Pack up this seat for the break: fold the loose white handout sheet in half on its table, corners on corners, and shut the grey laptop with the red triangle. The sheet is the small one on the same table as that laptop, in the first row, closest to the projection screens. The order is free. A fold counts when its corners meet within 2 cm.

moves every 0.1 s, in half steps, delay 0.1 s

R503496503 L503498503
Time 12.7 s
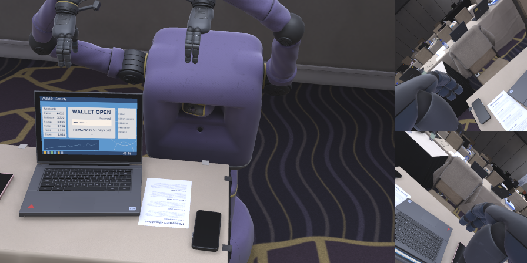C531 R415634568500600499494499400083t517489604i526592607m507592607e380646625 L504618550501600500506500600083t517511604i526408607m507408607e574608581

R503498501
L503500501
Re498496505 Le503494497
Re497490512 Le507488495
R503498503e496488515 Le507486495
R503502501e496490517 Le508486494
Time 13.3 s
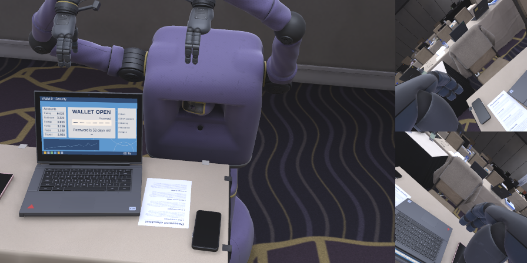C531 R415634568500600499494499400083t517489604i526592607m507592607e380645626 L504618550501600500506500600083t517511604i526408607m507408607e575607581

Re495486519 Le509482496
Re496482521 Le510478498
R502498504e496480521 L503500501e509478496
R503500503e495478524 Le509476496
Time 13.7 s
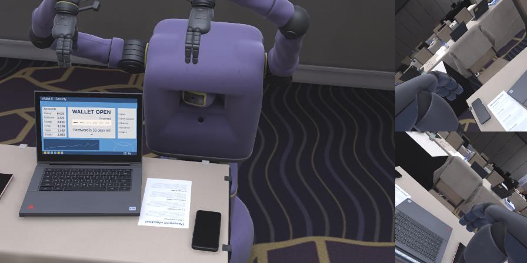C531 R415634568500600499494499400083t517489604i526592607m507592607e379642631 L504618550501600500506500600083t517511604i526408607m507408607e577602581

Re496476526 Le508476499
R503498503e497478523 Le508478499
Re498478520 Le506478499
Re497478519 L502498504e506478499
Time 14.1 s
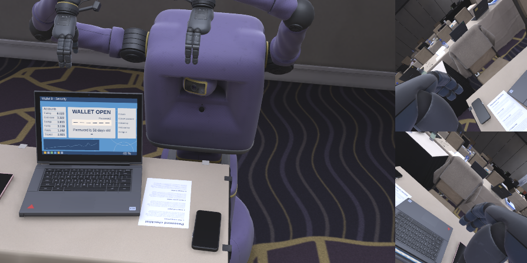C531 R416634568500600499494499400083t517489604i526592607m507592607e378637636 L504619550501600500506500600083t517511604i526408607m507408607e579597581

Re497476519 Le506478498
R502496504e499472522 Le506474499
Re499470522 Le504474500
R503496503e499474518 Le503478501
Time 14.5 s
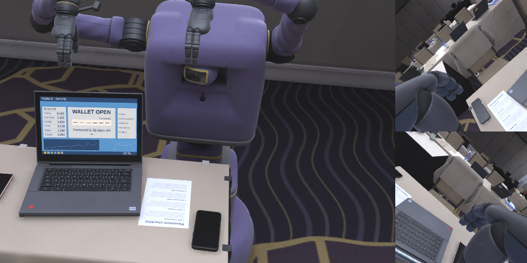C531 R415634568500600499494499400083t517489604i526592607m507592607e378632641 L504618550501600500506500600083t517511604i526408607m507408607e580591581

Re499478513 L503496501e502482499
Re499484509 Le502486499
Re499486507 Le500488500
R502494504 L502496504
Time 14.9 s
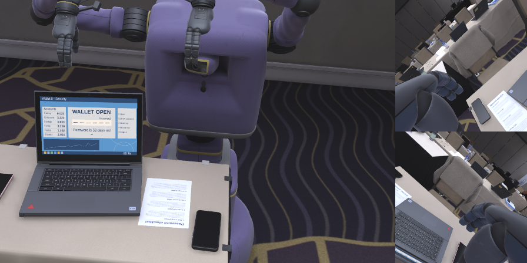C531 R415634568500600499494499400083t517489604i526592607m507592607e377627644 L504618550501600500506500600083t517511604i526408607m507408607e581586581

hold
hold
hold
hold
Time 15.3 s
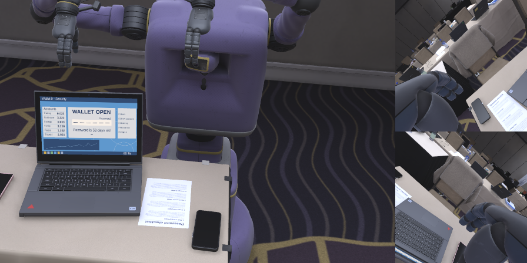C531 R415634568500600499494499400083t517489604i526592607m507592607e377626645 L504618550501600500506500600083t517511604i526408607m507408607e581585581

R503496503
hold
E499507
L503498503 E496529
E491560
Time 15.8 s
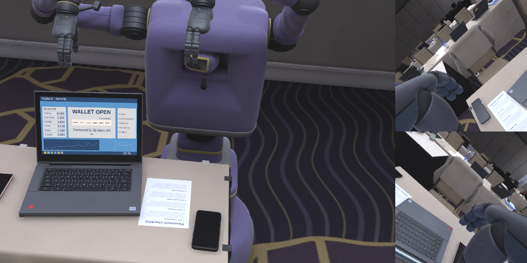C531 R415634568500600499494499400083t517489604i526592607m507592607e377626645 L504618550501600500506500600083t517511604i526408607m507408607e581585581

E488588
E486600
E487590
E491562
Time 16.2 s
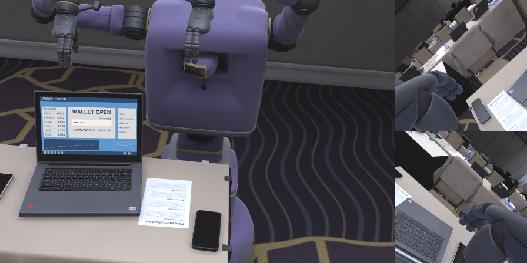C531 R415634568500600499494499400083t517489604i526592607m507592607e377626645 L504618550501600500506500600083t517511604i526408607m507408607e581585581

hold
hold
hold
hold
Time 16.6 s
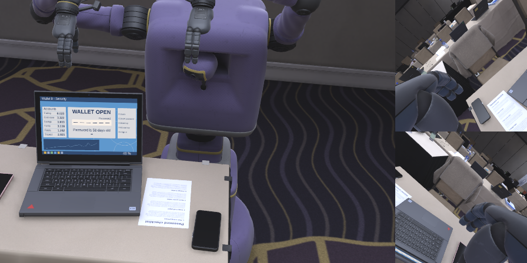C531 R415634568500600499494499400083t517489604i526592607m507592607e377626645 L504618550501600500506500600083t517511604i526408607m507408607e581585581

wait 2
Lt508504499i500494499m500494499
Lt516512494i500487496m500487496
Lt515516491i500487496m500487496
Lt514513491
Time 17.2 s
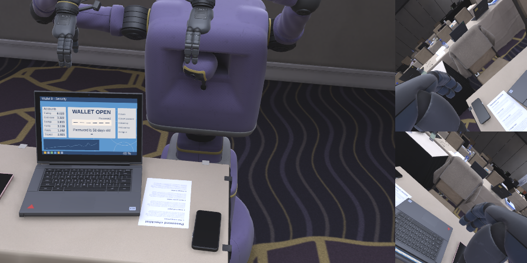C531 R415634568500600499494499400083t517489604i526592607m507592607e377626645 L504618550501600500506500600083t528518601i526400604m507400604e581585581

Lt512507494
Lt511503496
Lt512501496
Lt514501494
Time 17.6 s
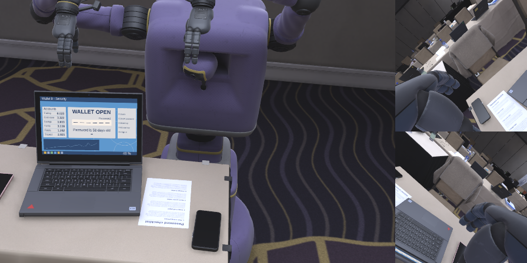C531 R415634568500600499494499400083t517489604i526592607m507592607e377626645 L504618550501600500506500600083t543526595i526394603m507394603e581585581

Lt515501493
Lt512500494
hold
hold
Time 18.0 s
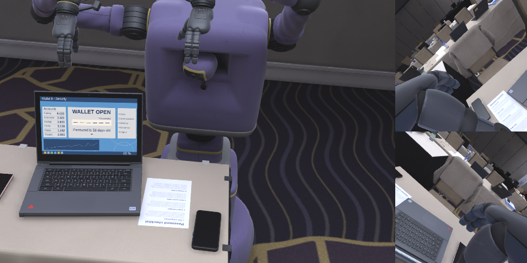C531 R415634568500600499494499400083t517489604i526592607m507592607e377626645 L504618550501600500506500600083t560525588i526394603m507394603e581585581

hold
hold
L505494504
hold
hold
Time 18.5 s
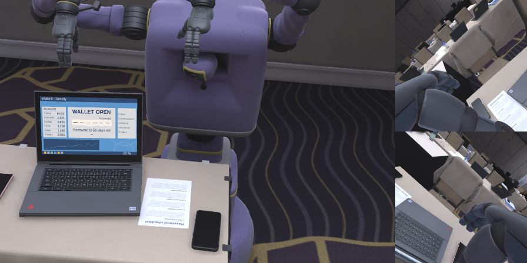C531 R415634568500600499494499400083t517489604i526592607m507592607e377626645 L504618550501600500506500600083t561526587i526394603m507394603e582585582

L504498503
hold
R502498504500498500500 L504500503
R500512504500496500500 L507514501500506500500
R496534505499494498500 L511532499500514500500
R490560507497488499500 L515554499500524500500
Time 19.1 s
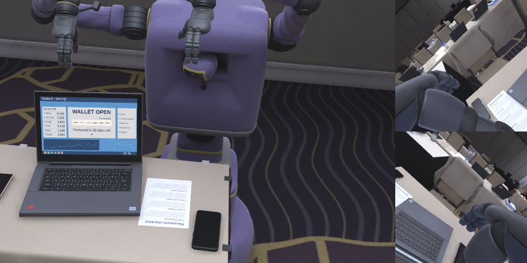C531 R415635569500600499495499400083t517489604i526592607m507592607e377627646 L505619550501600500508500600083t561526587i526394603m507394603e583586581

R485582510497484499500 L520572499500532500500
R487588509497484499500 L521580498502534499500e545546474
R490584507498488501500 L521580498502534499500e544548477
R497574506498492501500 L521580498500534500500e541552479
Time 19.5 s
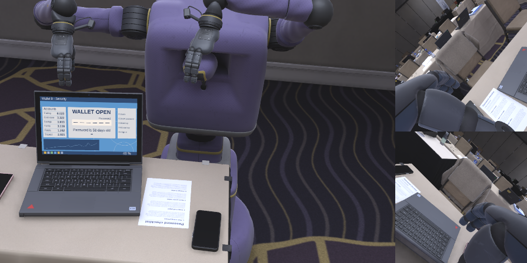C531 R412652570501600498505498400083t517489604i526592607m507592607e377636655 L508634549502600501529499596083t561526587i526394603m507394603e592594576

R500570504e503522519 L521582496500534500500e543558480
R502558504 L521580496502534499500e536558483
R501544502 L521578496502534499500e536558486
R502524504 L521580498500534500500e536558490
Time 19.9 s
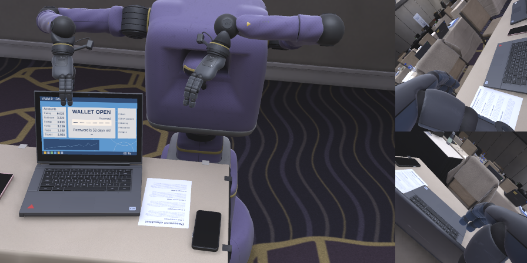C531 R411669570500600497509497400083t517489604i526592607m507592607e378641662 L513654548503600501556497583083t561526587i526394603m507394603e603609571

L521580498500534500500e530556493
L521580496502534499500
L521578496502534499500
L521582496502534499500
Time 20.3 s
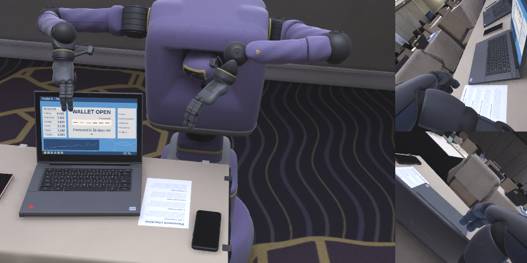C531 R411671570500600497509497400083t517489604i526592607m507592607e378640662 L516670547503600501573497568083t561526587i526394603m507394603e608618570

L522582495500534500500
L521580496500532500500e513546500
L520582499502532499500e506542499
L512586498502528499500e499548498
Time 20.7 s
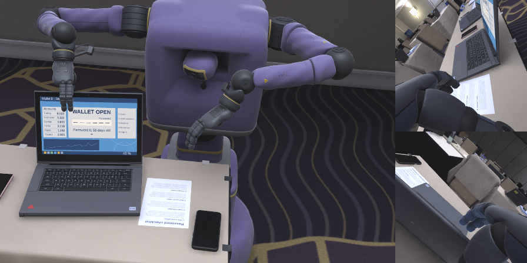C531 R411671570500600497509497400083t517489604i526592607m507592607e378641662 L520688546504600501588496548083t561526587i526394603m507394603e612629570

L506586499500524500500e489550497
L498572501
L492550502500504500500
R501498502 L495526503
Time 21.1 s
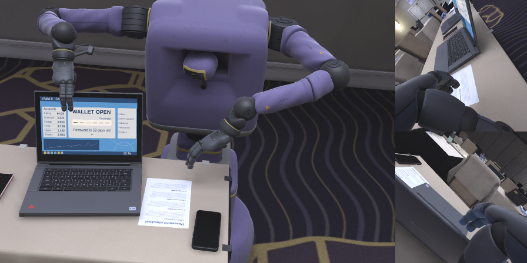C531 R411671570500600497509497400083t517489604i526592607m507592607e378641662 L522706545505600502595495532083t561526587i526394603m507394603e611639570

L499506503
hold
hold
hold
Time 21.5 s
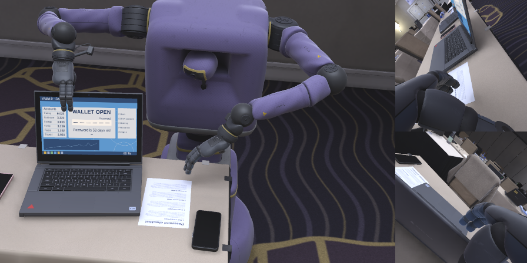C531 R411671570500600497509497400083t517489604i526592607m507592607e378641662 L521710545505600502595495532083t561526587i526394603m507394603e609641569

hold
R504494503 L500496500
hold
hold
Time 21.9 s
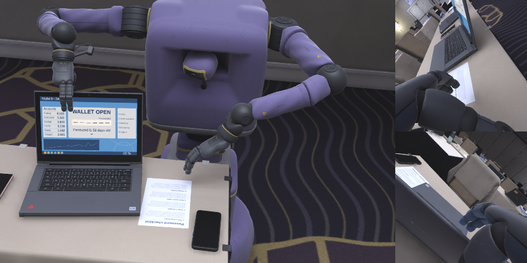C531 R411671570500600497509497400083t517489604i526592607m507592607e378641662 L520710545505600502595495532083t561526587i526394603m507394603e609641569

hold
R504512500
R505530497
R504542495
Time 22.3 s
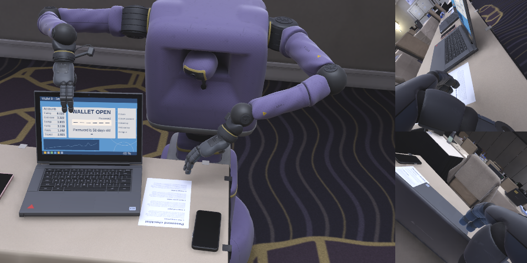C531 R412673570500600497508497400083t517489604i526592607m507592607e378641662 L520710545505600502595495532083t561526587i526394603m507394603e609641569

R502544495
R503538496
R503532496499500498500
R503528496
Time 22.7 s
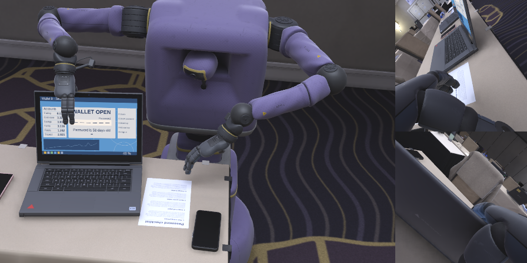C531 R412683568500600497509497400083t517489604i526592607m507592607e378640661 L520710545505600502595495532083t561526587i526394603m507394603e609641569

R502526499
R502526504
hold
R501526506
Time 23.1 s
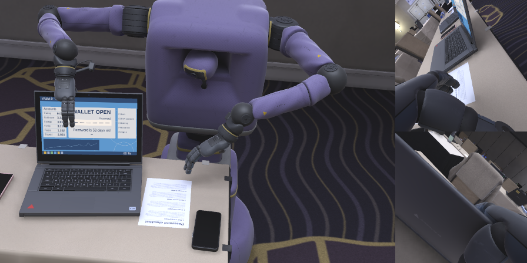C531 R412684567500600496509495401083t517489604i526592607m507592607e377640660 L521710545505600502595495532083t561526587i526394603m507394603e609641569

hold
R502524504
R503520492507502501500
R505516475509502500500
R506510461509500500500
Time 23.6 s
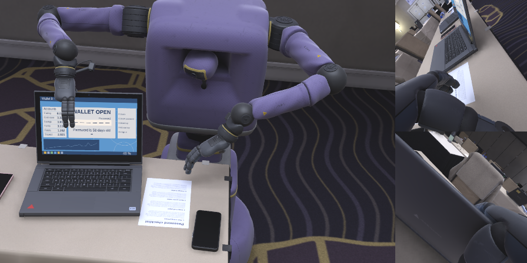C531 R412684567500600496509496400083t517489604i526592607m507592607e377639659 L521710545505600502595495532083t561526587i526394603m507394603e609642569

R505510457512500501500
R504514473513502502500 L500500500
R503518489t501500500
L500498500
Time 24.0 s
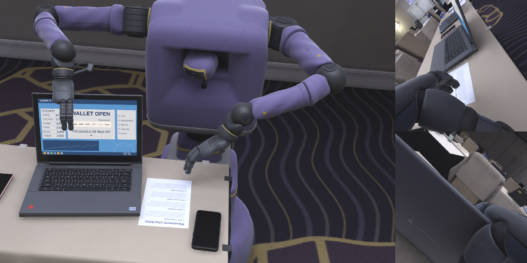C531 R413682560500600498509498400083t517489604i526592607m507592607e377636651 L521710545505600502595495532083t561526587i526394603m507394603e609642569

hold
R503520496t500501500
R506518481512500501500
R509516461514500502500
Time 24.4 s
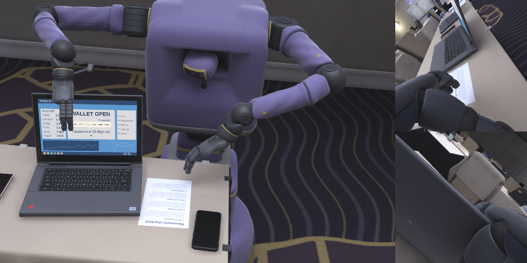C531 R413682559501600498509498400083t518489604i526592607m507592607e377635650 L520710545505600502595495532083t561526587i526394603m507394603e609642569

R511516435520502503500
R513520417522502504500t499501500e519450382
R513528408522500504500
R514538409521500505500
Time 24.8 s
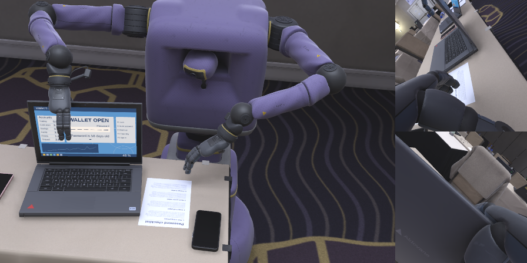C531 R414681544501600506509506401083t517490604i526592607m507592607e379629634 L520710545505600502595495532083t561526587i526394603m507394603e609642569

R514546414516502505500
R513552417511502503500
R512558419
R512562424497502504500e550520422
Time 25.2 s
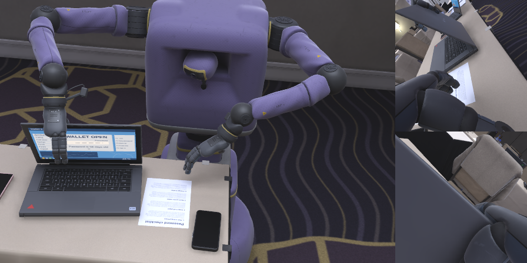C531 R416687525501599514509514401083t516490604i526592607m507592607e387625612 L520710545505600502595495532083t561526587i526394603m507394603e609641569

R512568428488502502500t501503500e545526436
R510576434478500500500t502508502
R507578449470500500500t504511503
R506576463465502498500t504512504
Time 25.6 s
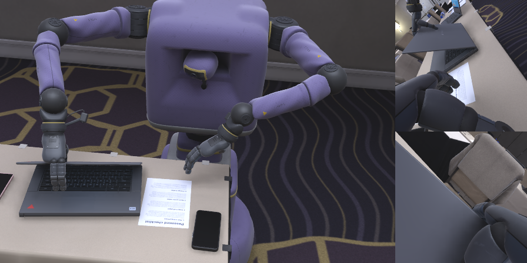C531 R418700510500600506509506401083t514484601i526592607m507592607e396630599 L521710545505600502595495532083t561526587i526394603m507394603e609641569

R504568478467502497500t505513504
R506558486471500497500t505515505
R504552491476500497500t506515505
R504546495480500497500
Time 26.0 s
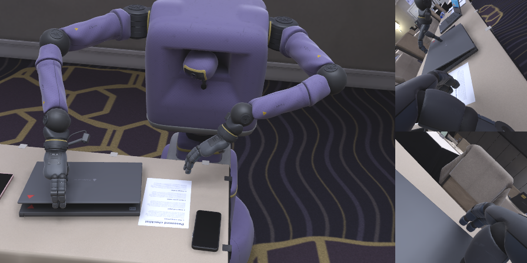C531 R418711505501599487509487401083t514484602i526592607m507592607e397637598 L520710545505600502595495532083t561526587i526394603m507394603e609641569

R504534498486500498500t507517505
Rt508518505
Rt510518506
hold
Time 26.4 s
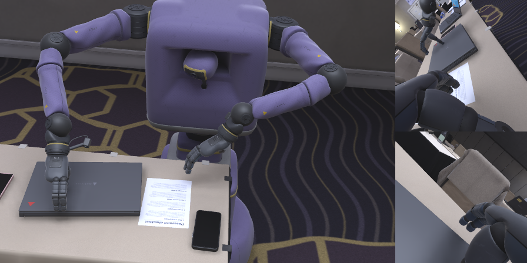C531 R418713504501598482509482402083t513484602i526592607m507592607e397641599 L521710545505600502595495532083t561526587i526394603m507394603e609641569

R501522497t511517505
R504506503t512517505
R509484509
R519458519492502497500t512514504
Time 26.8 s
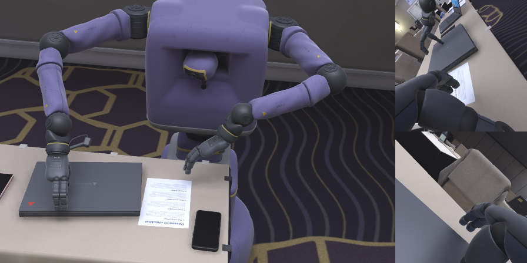C531 R419713505501598483510483402083t517490604i526592607m507592607e397640599 L520710545505600502595495532083t561526587i526394603m507394603e609641569

R529436534495502498500t505505501e472480533
R546448557500504500500t496493499e475482534
R563476573503504501500t493490498e481498528
R568496579504504500500t493491498e486506521
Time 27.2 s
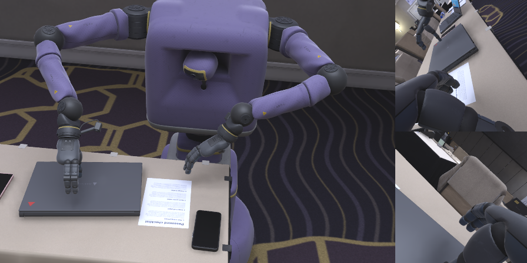C531 R427703514501598482507482402081t522496606i526592607m507592607e391638606 L520709545505600502595495532083t561526587i526394603m507394603e609641569

R569502581506504499500
R568500579507504501500
R571500580507502501500
R571502580507502501500
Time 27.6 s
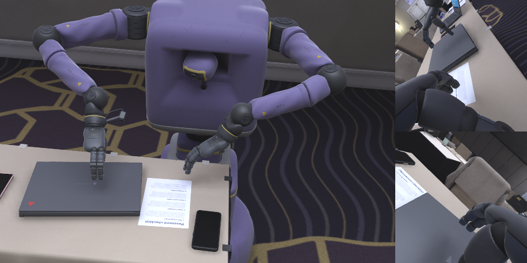C531 R442704531501599486504486401083t517489604i526592607m507592607e388639610 L520710545505600502595495532083t561526587i526394603m507394603e609641569

R570502578507502501500e509508486
R568504579509504500500e514508479
R568504579509504500500e521510471 L501502502
R568502579507504501500e526512464 L503514501
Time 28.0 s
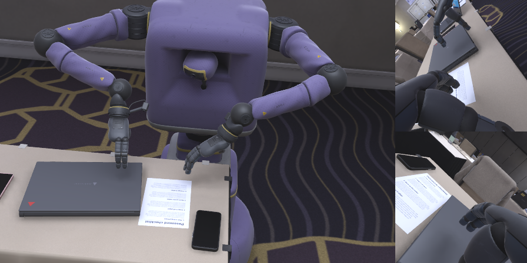C531 R457705548501600491502491400083t517489604i526592607m507592607e390642608 L520710545505600502595495532083t561526587i526394603m507394603e609641569

R568502579507502501500 L503528501
R570502578507502501500 L503536501
R570504578507504501500 L501534502
R567512576507504501500 L503528501
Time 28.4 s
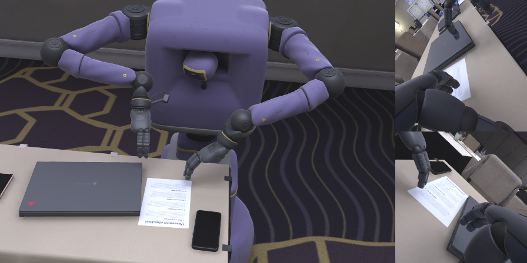C531 R472706565500600496499496400083t517489604i526592607m507592607e396646600 L521716545505600502595495532083t561526587i526394603m507394603e608644569

R558522569507502501500e560540455 L501524502
R536532542e541532474 L501520502
R515536519e520526494 L502518504
R503524505 L499510503
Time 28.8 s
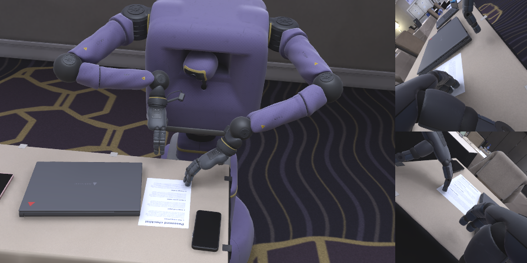C531 R482712576500600500498500400083t517489604i526592607m507592607e408654591 L521722545505600502595495532083t561526587i526394603m507394603e607648570

hold
hold
hold
Li500499499m500499499
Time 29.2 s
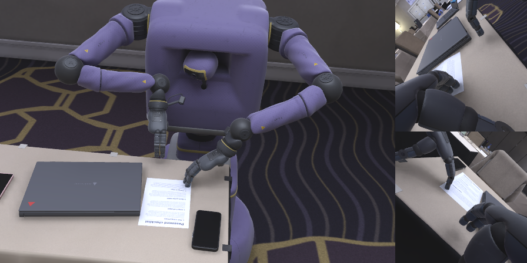C531 R483714577500600500498500400083t517489604i526592607m507592607e409656591 L521722545504600501595496532083t561526587i526394603m507394603e607649570

hold
R498498501
hold
Li500500501m500500501
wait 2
Rt516493496i500514495m500514495
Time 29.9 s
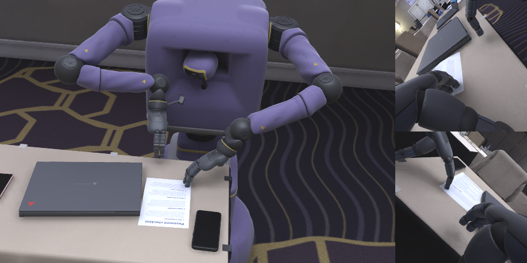C531 R482714577500600500498500400083t517489604i526592607m507592607e409656592 L521722545504600501595496532083t561526586i526394603m507394603e607649570

Rt515486493i500519492m500519492 L502502504
Rt513485491i500519491m500519491 Li500500499m500500499
Rt509490493i500517489m500517489
Rt510495495i500513491m500513491 Li500500499m500500499
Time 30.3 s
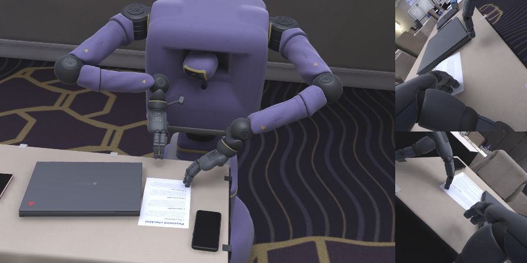C531 R482714577500600500498500400083t532476597i526611598m507611598e409656592 L521722545504600501595496532083t561526586i526394602m507394602e608649570

Ri500509494m500509494
Rt509499497i500506496m500506496 Li500500501m500500501
Rt511500497i500505497m500505497
Rt512501496i500505496m500505496
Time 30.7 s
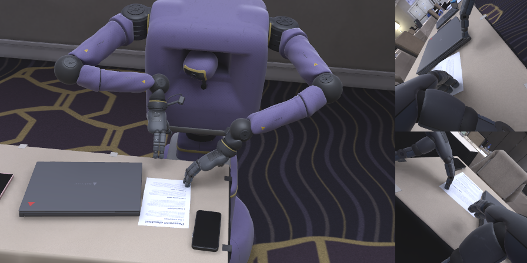C531 R482714577500600500498500400083t544472593i526623590m507623590e409656592 L521722545504600501595496532083t561526586i526394602m507394602e607649570

Rt512501495i500505496m500505496 Li500501501m500501501
Rt512500494i500504496m500504496
Rt510500495 Li500501500m500501500
R498500501t510501495 L500502504i500501500m500501500
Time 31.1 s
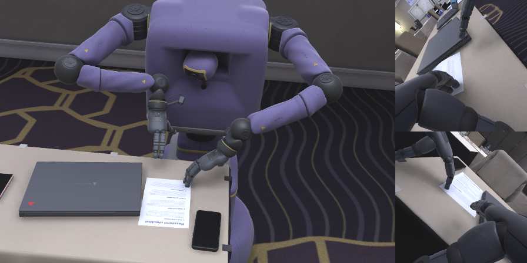C531 R482714577500600500498500400083t559474588i526629585m507629585e409656592 L521722545504600501595496532083t561526586i526394603m507394603e608649570

R498506501t512501492 L496506509501498497500
R500514500t513501490 L490510514501494497500i500501500m500501500
R500518500t513502489 L482510521501490497500
R497518499t510502491 L478510527501488497500i500499500m500499500
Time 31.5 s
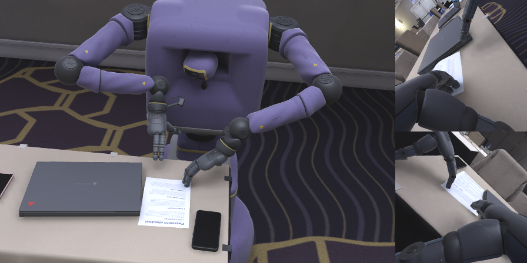C531 R482717576500600500498500400083t574477579i526630585m507630585e408657592 L519722545503600501594497535083t561526586i526395602m507395602e607650570

R497518499 L474508527503490496500i500498500m500498500
R497518499 L472508524504492495500i500498500m500498500e471508492
R499520498 L471508517
R497518499 L472508512
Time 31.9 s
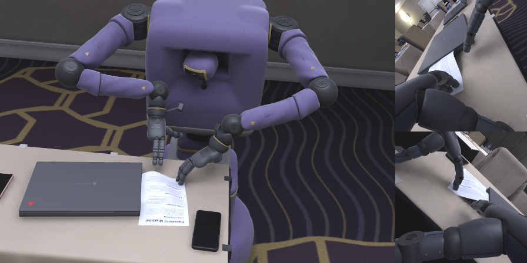C531 R482721576500600500498500400083t582479572i526630585m507630585e408659593 L514723549503600501590497543083t561526586i526393602m507393602e604653570

R500518500e503504501 L480508510i500501501m500501501
R498516501e502502499 Li500502501m500502501
R498508501 Li500503501m500503501
Li500504501m500503501
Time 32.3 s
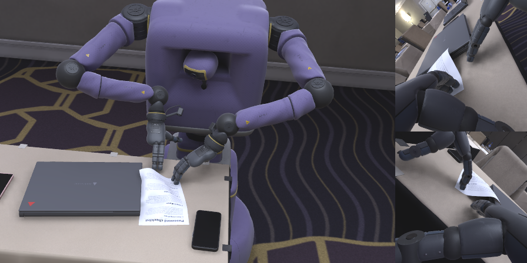C531 R482725576500600500498500400083t582479572i526630585m507630585e409661593 L511722549502600501590497543083t561526586i526394602m507394602e601653569

R500498500 Lm500503501
Lm500503501
hold
Li500502502
R499498494 Lm500501502
R498498479 Li500501502
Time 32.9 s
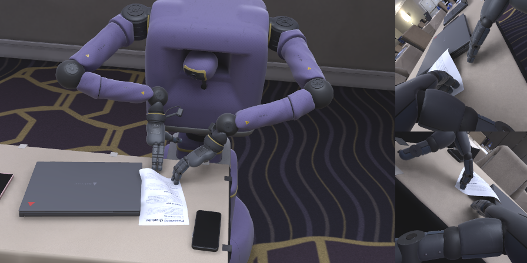C531 R481725575500600500498500400083t582479572i526630585m507630585e409661593 L511723549503600501590497543083t561526586i526395602m507395602e601653569

R497498463500502500500
R496498457 Li500501501m500501501
R496498457 L506510508m500501500
R496500462e501484493 L520508508i500501500
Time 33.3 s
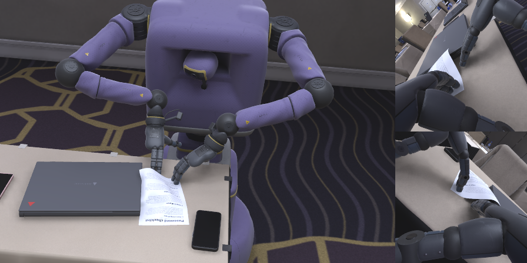C531 R481725568500600500497500400083t582479572i526630585m507630585e409659593 L511722549502600501590498543083t561526586i526394603m507394603e601653569

R501498472 L532508501502506495500i500502500m500502500
R513494486 L538506491502510495500i500504500m500504500
R521494498 L538504482502514495500i500506502m500506502
R522494502 L534504478502514495500i500509503m500509503
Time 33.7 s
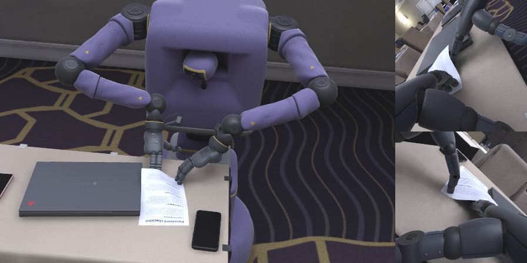C531 R481725562500600500497500400083t582479572i526629585m507629585e410657591 L516723548503600501592497539083t561526586i526391600m507391600e605652570

R522494502 L529494482503512496500i500511505m500510505
R521494501 L525478492i500511506m500511506
R516494501 L521458496i500507505m500507505
R508496503 L518442495499500498500i500497500m500497500e515458499
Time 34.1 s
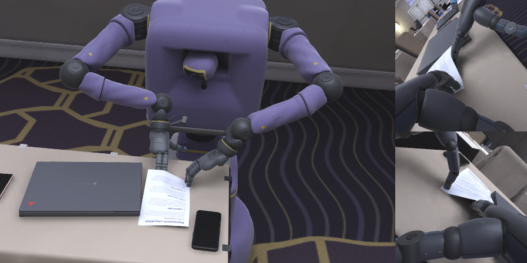C531 R487724562500600500497500400083t582479572i526629585m507629585e414659588 L522720545504600502595496531083t561526586i526402605m507402605e609646570

L513450473i500493497m500493497e503466496
L502474436i500493496m500493496
L496494410
L494502402i500498499m500498499
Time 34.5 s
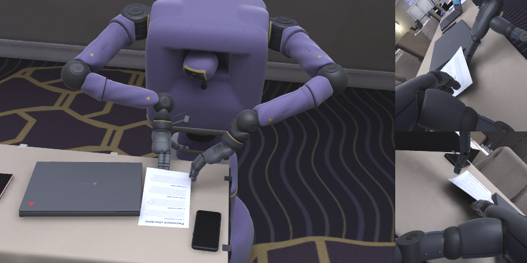C531 R487724562500600500497500400083t582479572i526630585m507630585e414659588 L524712537505600501595495531083t561526586i526396604m507396604e609642569

L495502403
L494500406
L494508420
L495522439
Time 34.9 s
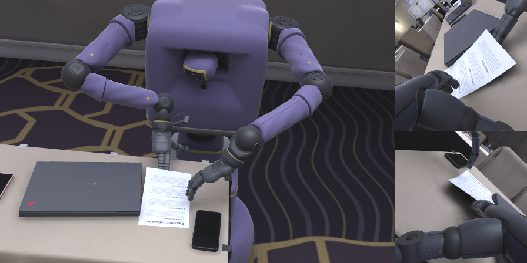C531 R487724562500600500497500400083t582479572i526630585m507630585e415659588 L522713516504600502595495531083t561526586i526394603m507394603e597648567

L497534459499498498500
L498536479
R500492500 L500532491
R501476493504500500500 L504526498
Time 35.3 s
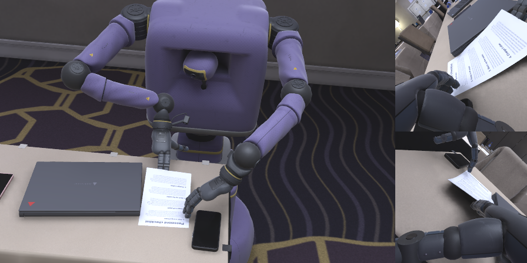C531 R487724562500600500497500400083t582479572i526630585m507630585e414659588 L521719506505600502595495532083t561526586i526394603m507394603e584655567

R500458482509500500500e495466491 L505516502
R499448471511500499500e496456488 L506512503
R499448460511500499500e498456488 Li500499500m500499500
R500454448512500501500
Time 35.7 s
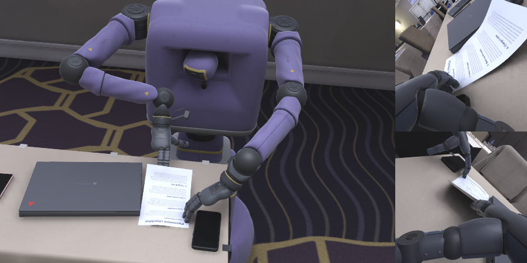C531 R487717558500600505497505400083t582479572i526630585m507630585e414653587 L521722505503600501595497531083t561526586i526394602m507394602e582657568

R499462442512500501500 Li500501500m500501500
R499472442511500499500
R499480446511500499500 Li500502501m500502501
R500488453509500500500 Li500503502m500503502
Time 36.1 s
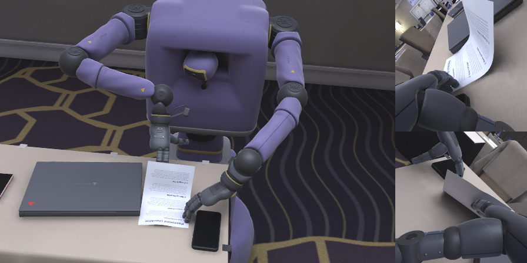C531 R487708545501599515497515401083t582479572i526630585m507630585e416645584 L521722505502600501595497531083t561526586i526394602m507394602e582658568

R498494458507500501500 L505502504i500503502m500503502
R499500467506500499500e515492490 L509488504i500503502m500503502
R500502473506500499500e516494492 L519476506e520478494
R500504478 L541468510i500501501m500501501e546472497
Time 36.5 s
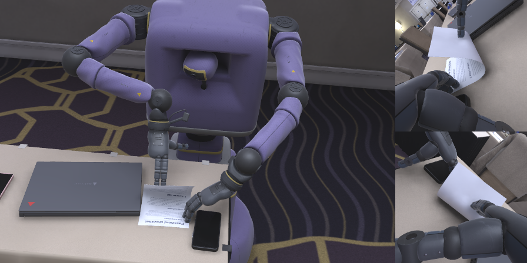C531 R486708537501598521498521402083t582479572i526630585m507630585e418644582 L521722505503600501595497531083t561526586i526395603m507395603e583657567

R501506481503500501500 L553466515499500498500i500499499m500499499
R502510486 L550472514i500498499m500498499
R500508487502500499500 L537480510
R499504494 L519488506
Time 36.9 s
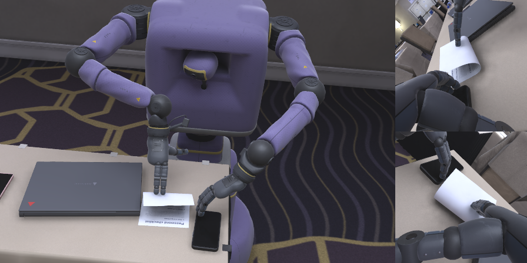C531 R486709533501597524497524403083t582479572i526630585m507630585e421645581 L531716507505600501595495532083t561526586i526395603m507395603e596652567

R500498500500500500500
L500496504
hold
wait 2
R502506495500504500500
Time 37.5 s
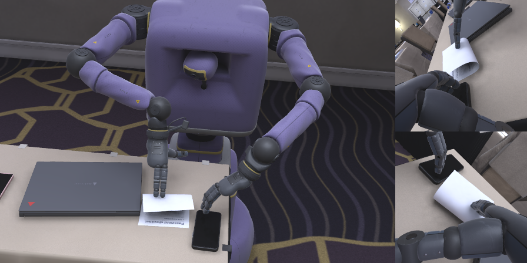C531 R486710532501597524498524403083t582479572i526630585m507630585e421645581 L533715507505600501595495532083t561526586i526394603m507394603e598651568

R502514487500508500500
R504518487500510500500
R502520487500510500500
R503520492
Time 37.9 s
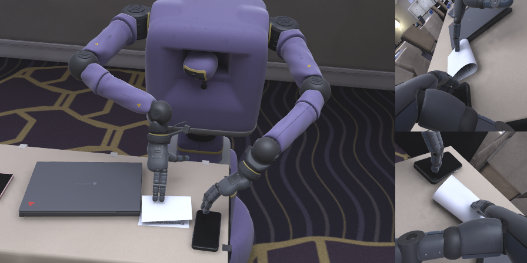C531 R487713529502597524493524403083t582479572i526630585m507630585e423647580 L533715507505600502595495532083t561526586i526394603m507394603e598651568

R502518495498504501500
hold
hold
R501498502
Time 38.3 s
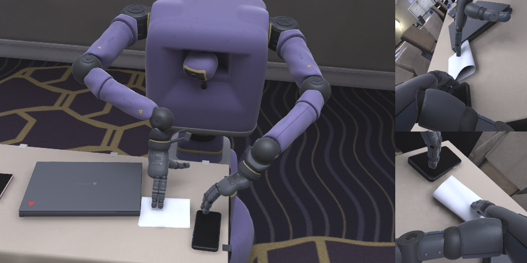C531 R487717528503597524489524404083t582479572i526630585m507630585e425649580 L533715507505600502595495532083t561526586i526394603m507394603e598651568

hold
R499500503 L498496505
R499508503 L491492518
R500518504 L483486532
R502522504 L470486538
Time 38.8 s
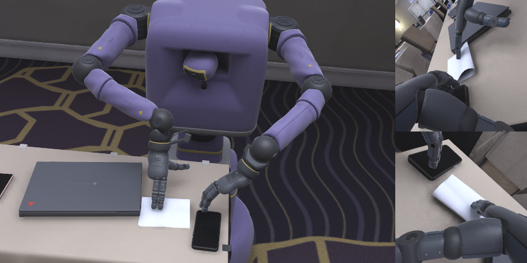C531 R487719528503597524489524404083t582479572i526630585m507630585e426650580 L532714510505600502595495532083t561526586i526394603m507394603e599650568

R501520502 L456490537
R499512503 L445496533e473492492
L443504525e464496492
L456516516e466506495
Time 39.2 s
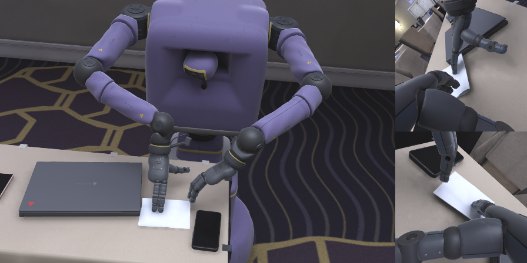C531 R487721528503598522489522403083t582479572i526630584m507630584e426652580 L522713517505600501595495532083t561526586i526394603m507394603e598648567

L474524511
L489530508
L494532505
L497532504
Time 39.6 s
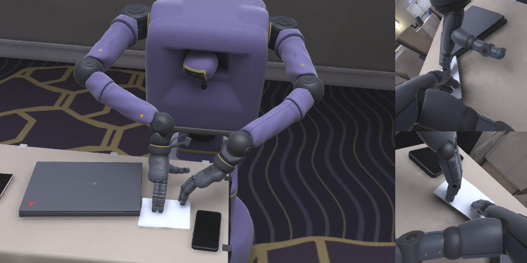C531 R487721528503598521489521403083t582479572i526630584m507630584e426652580 L517720519505600502595495532083t561526586i526394603m507394603e592651567

R497504504 L497528504
R497490504 L499518503
R497472506 Li500498499m500498499
R496462518504498500500e485474501 Li500497498m500497498
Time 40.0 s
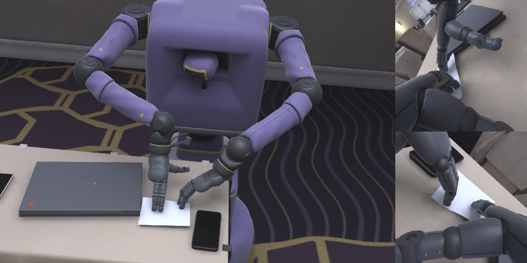C531 R487720528502597522489523403083t582479572i526630584m507630584e426652580 L516722519502600500595497532083t561526586i526395603m507395603e592653567

R493464533502494499500e476474506 Li500496498m500496498
R491482539502492499500 Li500496498m500496498
R489504535502492499500
R491522523500494500500 Li500499500m500499500
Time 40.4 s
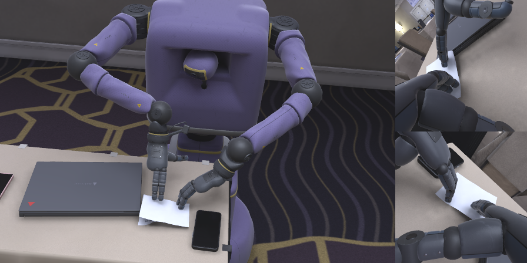C531 R486716535502597524494524403083t582479572i526630584m507630584e420648582 L517723519502600500595498532083t561526586i526392601m507392601e592654567

R495530512500494500500 Li500501501m500501501
R497532506 Li500503502m500503502
R497528504500498500500 L500508504i500504503m500504503
R497518504 L503492505i500505504m500505504
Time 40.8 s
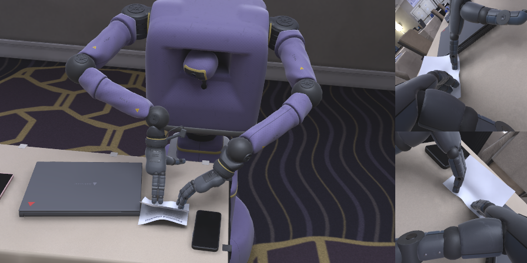C531 R485721537501597522497522403083t582479572i526630584m507630584e420651583 L516722518502600500595498532083t561526586i526393602m507393602e592654567

R497510504 L508472503i500505503m500505503
R496490502 L519452488i500502501m500502501
R499468498 L530436475i500498498m500498498
R513454482 L549440461
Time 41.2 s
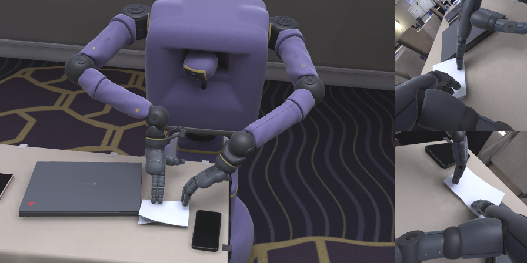C531 R484720537501597522497522403083t582479572i526630584m507630584e419651583 L519716517505600501595495532083t561526586i526397605m507397605e594651567

R526458468e534476478 L564446449i500498498m500498498e511482499
R530478462 L573452441e504486498
R524498465 L567454442e494490497
R514518479 L554466456e487494496
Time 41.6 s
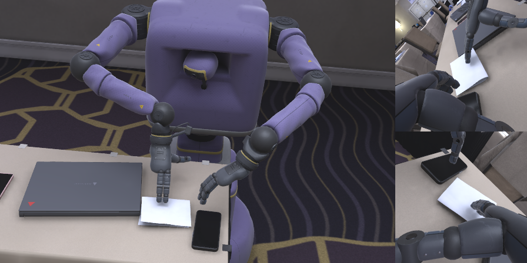C531 R489714530501597524497524403083t582479572i526630584m507630584e424647580 L533705505505600501595495532083t561526586i526395602m507395602e598646567

R503532494 L535476473
R500534500 L518484486
R499532503500498500500
R499518503
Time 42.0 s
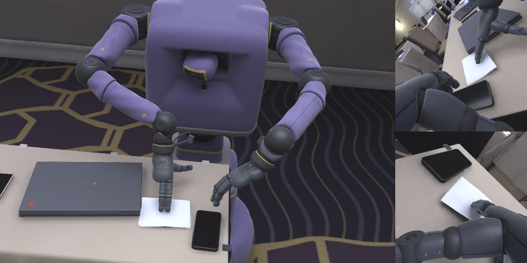C531 R491721527501597524497524403083t582479572i526630584m507630584e428651579 L539700499505600502595495532083t561526586i526395602m507395602e596644566

R500512504
hold
hold
hold
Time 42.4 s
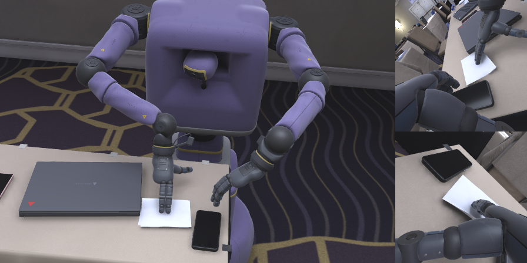C531 R491722527501598522498522402083t582479572i526631583m507631583e428652579 L539701499505600501595495532083t561526586i526395602m507395602e596644566

hold
R498490505
R498472505
R497454504
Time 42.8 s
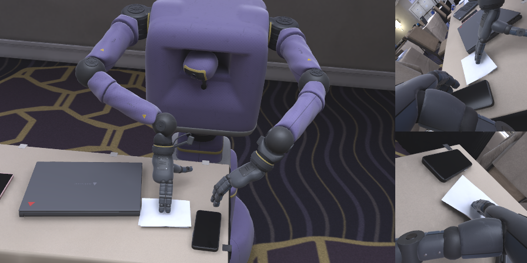C531 R491720527501597523498523403083t582479572i526630584m507630584e428651579 L539701499505600502595495532083t561526586i526395602m507395602e596645566

R494440510
R485428519e474460502
R476422528e463454508
R470420534e460456514
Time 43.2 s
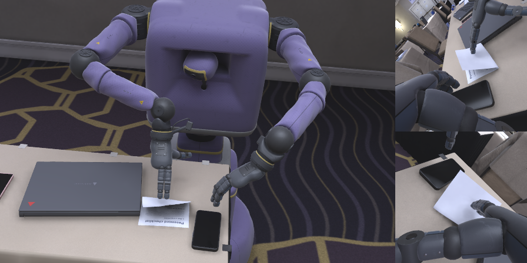C531 R488707530501597524498524403083t582479572i526630584m507630584e424645580 L539701499505600501595495532083t561526586i526395602m507395602e596644566

R470424534
R476438528
R483458520
R492478511
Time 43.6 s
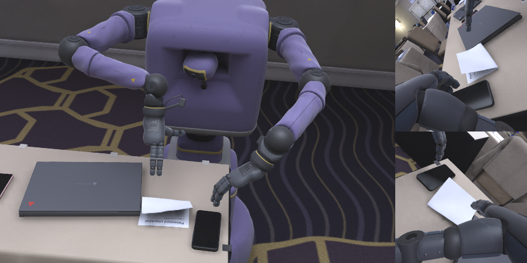C531 R483693536501597524498524403083t582479572i526630584m507630584e415637583 L539701499505600501595495532083t561526586i526395602m507395602e596644566

hold
hold
hold
hold
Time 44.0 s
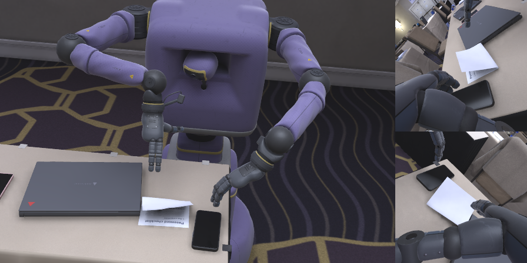C531 R482692537501597524498524403083t582479572i526630584m507630584e414635584 L539701499505600502595495532083t561526586i526395602m507395602e596644566

hold
R513508502 L480498510
R527520504 L458500520
R537530506 L433502528
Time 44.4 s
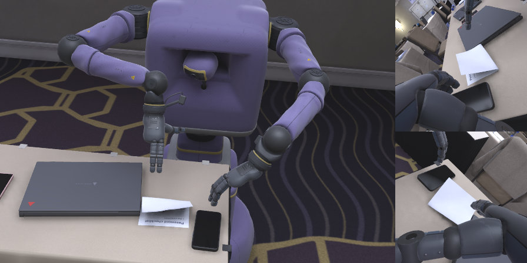C531 R484693537501597524498524403083t582479572i526630584m507630584e415636584 L536701500505600501595495532083t561526586i526395602m507395602e596644566

R542534507 L419506531
R545536508 L418516529
R544538506e543520482 L431528523e447514498
R544538506 L459540508e449522502
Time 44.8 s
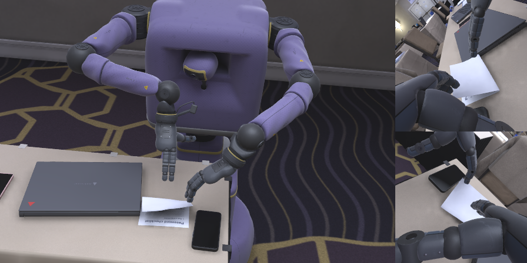C531 R493701538501597524498524403083t582479572i526630584m507630584e422641580 L520704505505600501595495532083t561526586i526395602m507395602e589646565

R544536506 L483548493e449532506
R539532506 L496552488
R531524504 L499548489
R518512504 L499542494
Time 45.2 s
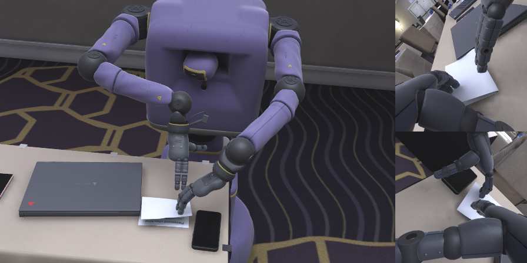C531 R502709539501597524498524403083t582479572i526630584m507630584e430645577 L516715503505600502595495532083t561526586i526395602m507395602e579651566

R506504503 L499536498
R499510503 L501528502
R499524503 L502522504
R501534502 L503516505i500499500m500499500
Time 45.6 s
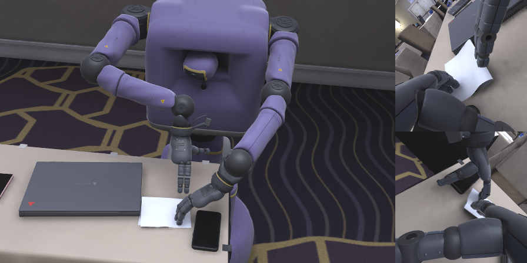C531 R503712539501597524498524403083t582479572i526630584m507630584e433647577 L515722502504600501595496531083t561526586i526395602m507395602e569657568

R500540500 Li500498500m500498500
R498536501 L504514507
R499530503 Li500498500m500498500
R499524503
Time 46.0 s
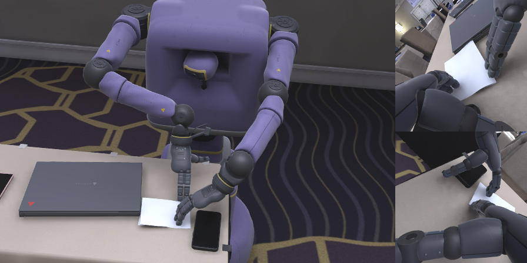C531 R503720539501597524498524403083t582479572i526630584m507630584e434652577 L515722501502600500595499531083t561526586i526394602m507394602e567657569

R498522501
R498518501e506504499 Li500500501m500500501
R498512501i500498503m500497503 Li500502501m500502501
R496496500i500496505m500496505 Li500503502m500503502
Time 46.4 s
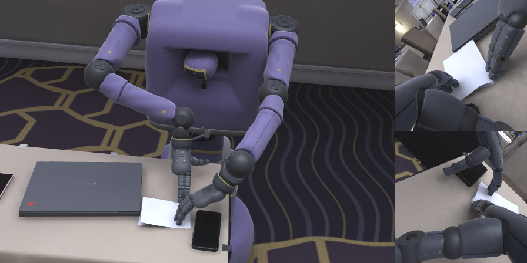C531 R504722539501598520498520402083t582479572i526631583m507631583e434653578 L515722502502600500595499531083t561526586i526393602m507393602e568658569

R493480499i500495506m500495506 Li500504501m500504501
R483464498i500495506m500495506 Li500504501m500504501
R470456495i500498502m500498502 Li500503500m500503500
R456466494i500502498m500502498 Li500502500m500502500
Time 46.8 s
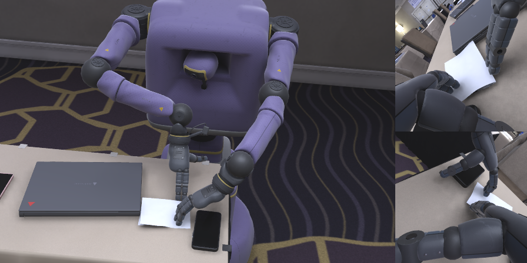C531 R501718539501597523498523403083t582479572i526626589m507626589e432651577 L515722501501600500595499531083t561526586i526395603m507395603e568658569

R450482495i500504496m500504496 Li500501500m500501500
R462504500 Li500500501m500500501
R481520503e489504506 Li500499502m500500502
R495530507 Li500502503m500502503
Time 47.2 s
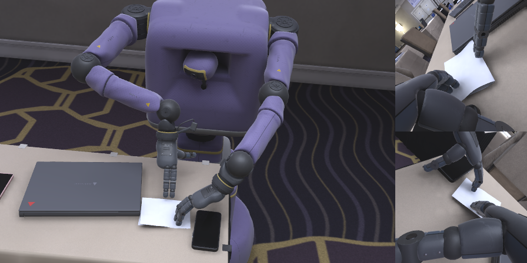C531 R492716538501597524498524403083t582479572i526629585m507629585e425649580 L515722501501600500595499531083t561526586i526394602m507394602e568658569

R499530507 Li500502503m500502503
R497532508 Li500501502m500501502
R497528508 Li500501501m500501501
R498522505i500500499m500500499 Li500500499m500500499
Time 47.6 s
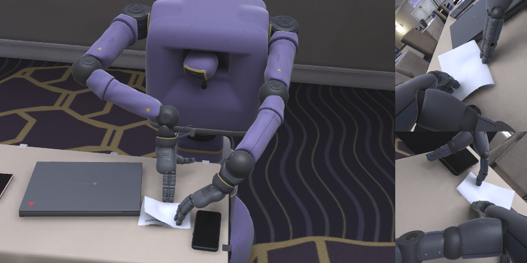C531 R492721539501597522498522403083t582479572i526631584m507631584e425651581 L515722501501600500595499531083t561526586i526394604m507394604e568657569

R497514504i500501498m500501498 Li500497497m500497497
R496498502i500502496m500502496 Li500495495m500496495
R493478499i500503495m500503495 Li500497496m500497496
R484460495i500500499m500500499 Li500500498m500500498
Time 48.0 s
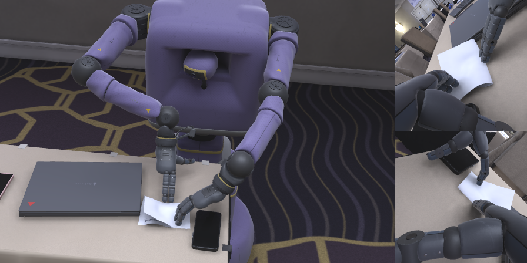C531 R492722539500598522498522402083t582479572i526633580m507633580e424652581 L515723501502600500595499531083t561526586i526391600m507391600e568658569

R473452496i500497504m500497504 Li500504502m500504502
R458464493i500496506m500496506e469472509 Li500507506m500507506
R451484492
R465506498 Li500507506m500507506
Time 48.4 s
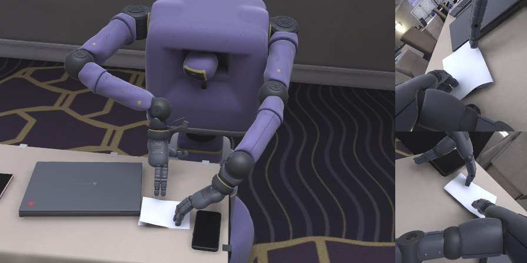C531 R485714538501597524498524403083t582479572i526631583m507631583e419647582 L515722501502600500595498531083t561526586i526393601m507393601e568658569

R485524506i500499501m500499501 Li500507506m500507506
R497532508 Li500508505m500508505
R500532509
R500532509 Li500505501m500505501
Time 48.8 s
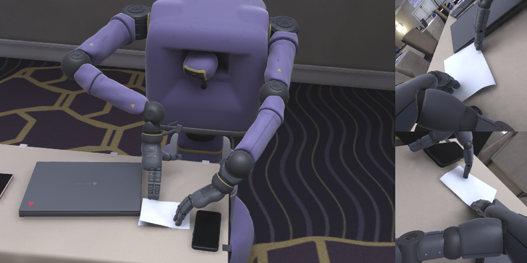C531 R482719539501597524498524403083t582479572i526630584m507630584e416649584 L514722501501600499595499531083t561526586i526395604m507395604e568657569

R500528509 Li500499498m500500498
R499520507i500499502m500499502 Li500495495m500495495
Ri500497504m500497504 Li500496496m500496496
Ri500494507m500494507 L503510510i500500498m500500498
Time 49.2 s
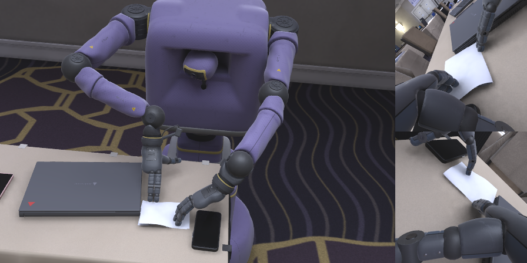C531 R482722540501598521498521402083t582479572i526632582m507632582e416651585 L515722501502600500595498532083t561526586i526391600m507391600e568658569

R499512503i500492509m500492509 Li500505502m500505502
Ri500491510m500491510 Li500509506m500510506
Ri500491510m500491510 Lm500508507
R499510507i500491510m500491510 Li500507506
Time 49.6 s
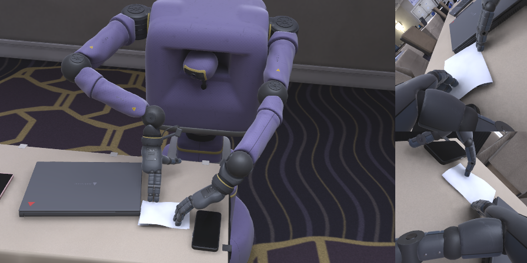C531 R482722539501598519498519402083t582479572i526629585m507629585e416652585 L515722501502600500595498532083t561526586i526392600m507392600e567658569

R500496509i500492509m500492509 Li500507506m500507506
R498478510i500494507m500494507e502480495 L506510511i500508505m500508505
R500456509i500497503m500497503 L508494511
R501436506i500506493m500506493 L513476511i500506502m500506502
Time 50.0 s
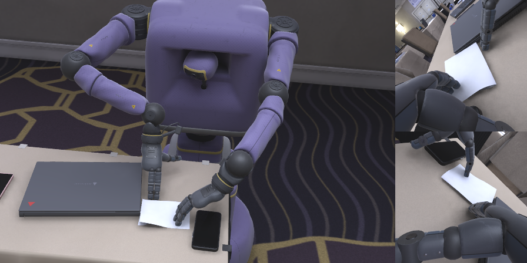C531 R481717540501597523498523403083t582479572i526623592m507623592e415648585 L515721501502600500595498531083t561526586i526396605m507396605e570657568

R505418509i500506493m500506493 L523456509i500501499m500501499
R508408511 L531438504i500496497m500496497
R507422510i500501498m500501498e498456496 L552432500i500495497m500495497
R504446507i500501499m500501499e501468497 L568432496e566460493
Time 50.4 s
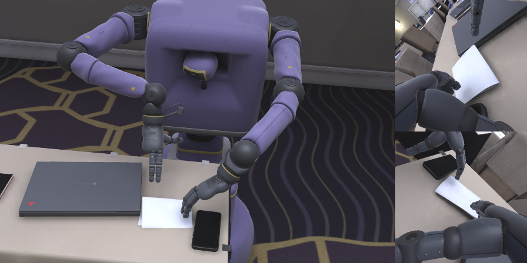C531 R482702541501597524498524403083t582479572i526629586m507629586e413642585 L520712502505600501595495532083t561526586i526397604m507397604e579653566

R502472504 L563444496i500498499m500498499e553466497
L543458500
L522478502
hold
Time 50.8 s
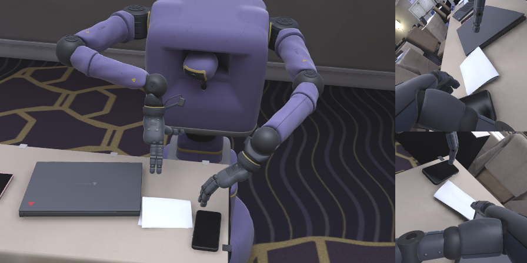C531 R483697542501597524498524403083t582479572i526630585m507630585e413637585 L532702500505600501595495532083t561526586i526394603m507394603e592645565

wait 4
R502498504 L500498504
hold
L500498504
hold
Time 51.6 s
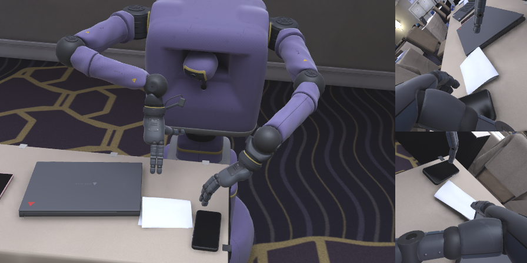C531 R483697542501597524498524403083t582479572i526630585m507630585e413637584 L532702500505600501595495532083t561526586i526394603m507394603e592645566

hold
R487488505 L510488506
R471478506 L523476509
R452462507 L537458510
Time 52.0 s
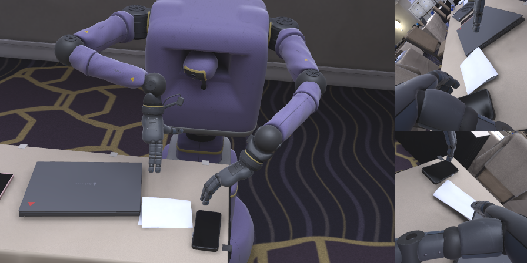C531 R481696542501597524498524403083t582479572i526630585m507630585e412637585 L533701501505600501595495532083t561526586i526394603m507394603e593645566

R436450511 L548446513
R430446512 L553440515
R431448511 L552442513
R446458508 L541456510e529476508
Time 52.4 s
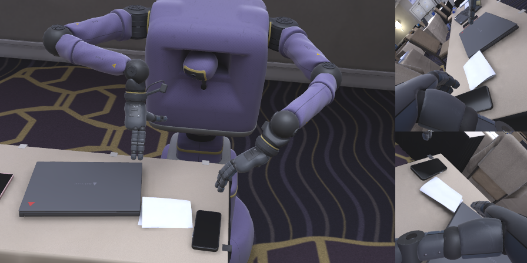C531 R467686544501597524498524403083t582479572i526630585m507630585e402633593 L543690503505600501595495532083t561526586i526394603m507394603e604639567

R463472506 L527470508
R482486505 L513484504
hold
hold
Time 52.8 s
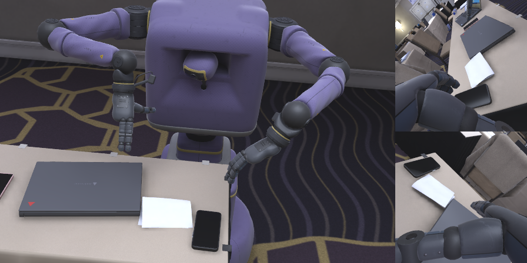C531 R460681545501597524498524403083t582479572i526630585m507630585e396630599 L548685504505600501595495532083t561526586i526394603m507394603e610635569

hold
L500496504
hold
hold
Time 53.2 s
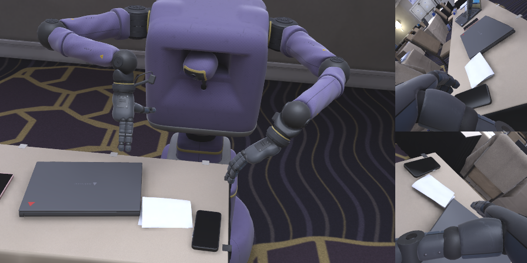C531 R460681545501597524498524403083t582479572i526630585m507630585e396630599 L548684504505600502595495532083t561526586i526394603m507394603e610635569

hold
hold
hold
hold
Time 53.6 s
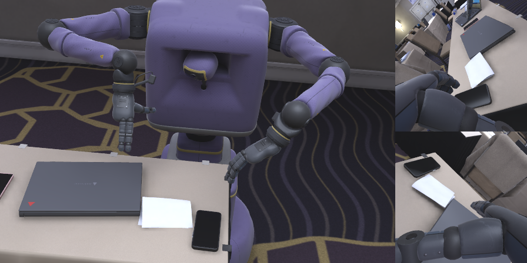C531 R460681545501597524498524403083t582479572i526630585m507630585e396630599 L548684504505600502595495532083t561526586i526394603m507394603e610635569

hold
hold
hold
hold
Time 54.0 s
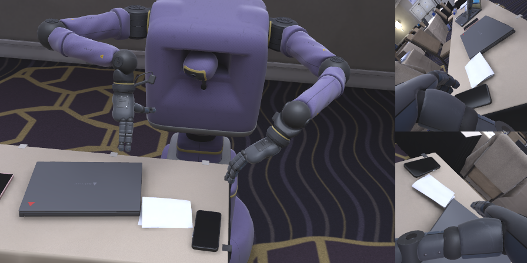C531 R460681545501597524498524403083t582479572i526630585m507630585e396630599 L548684504505600502595495532083t561526586i526394603m507394603e610635569

done
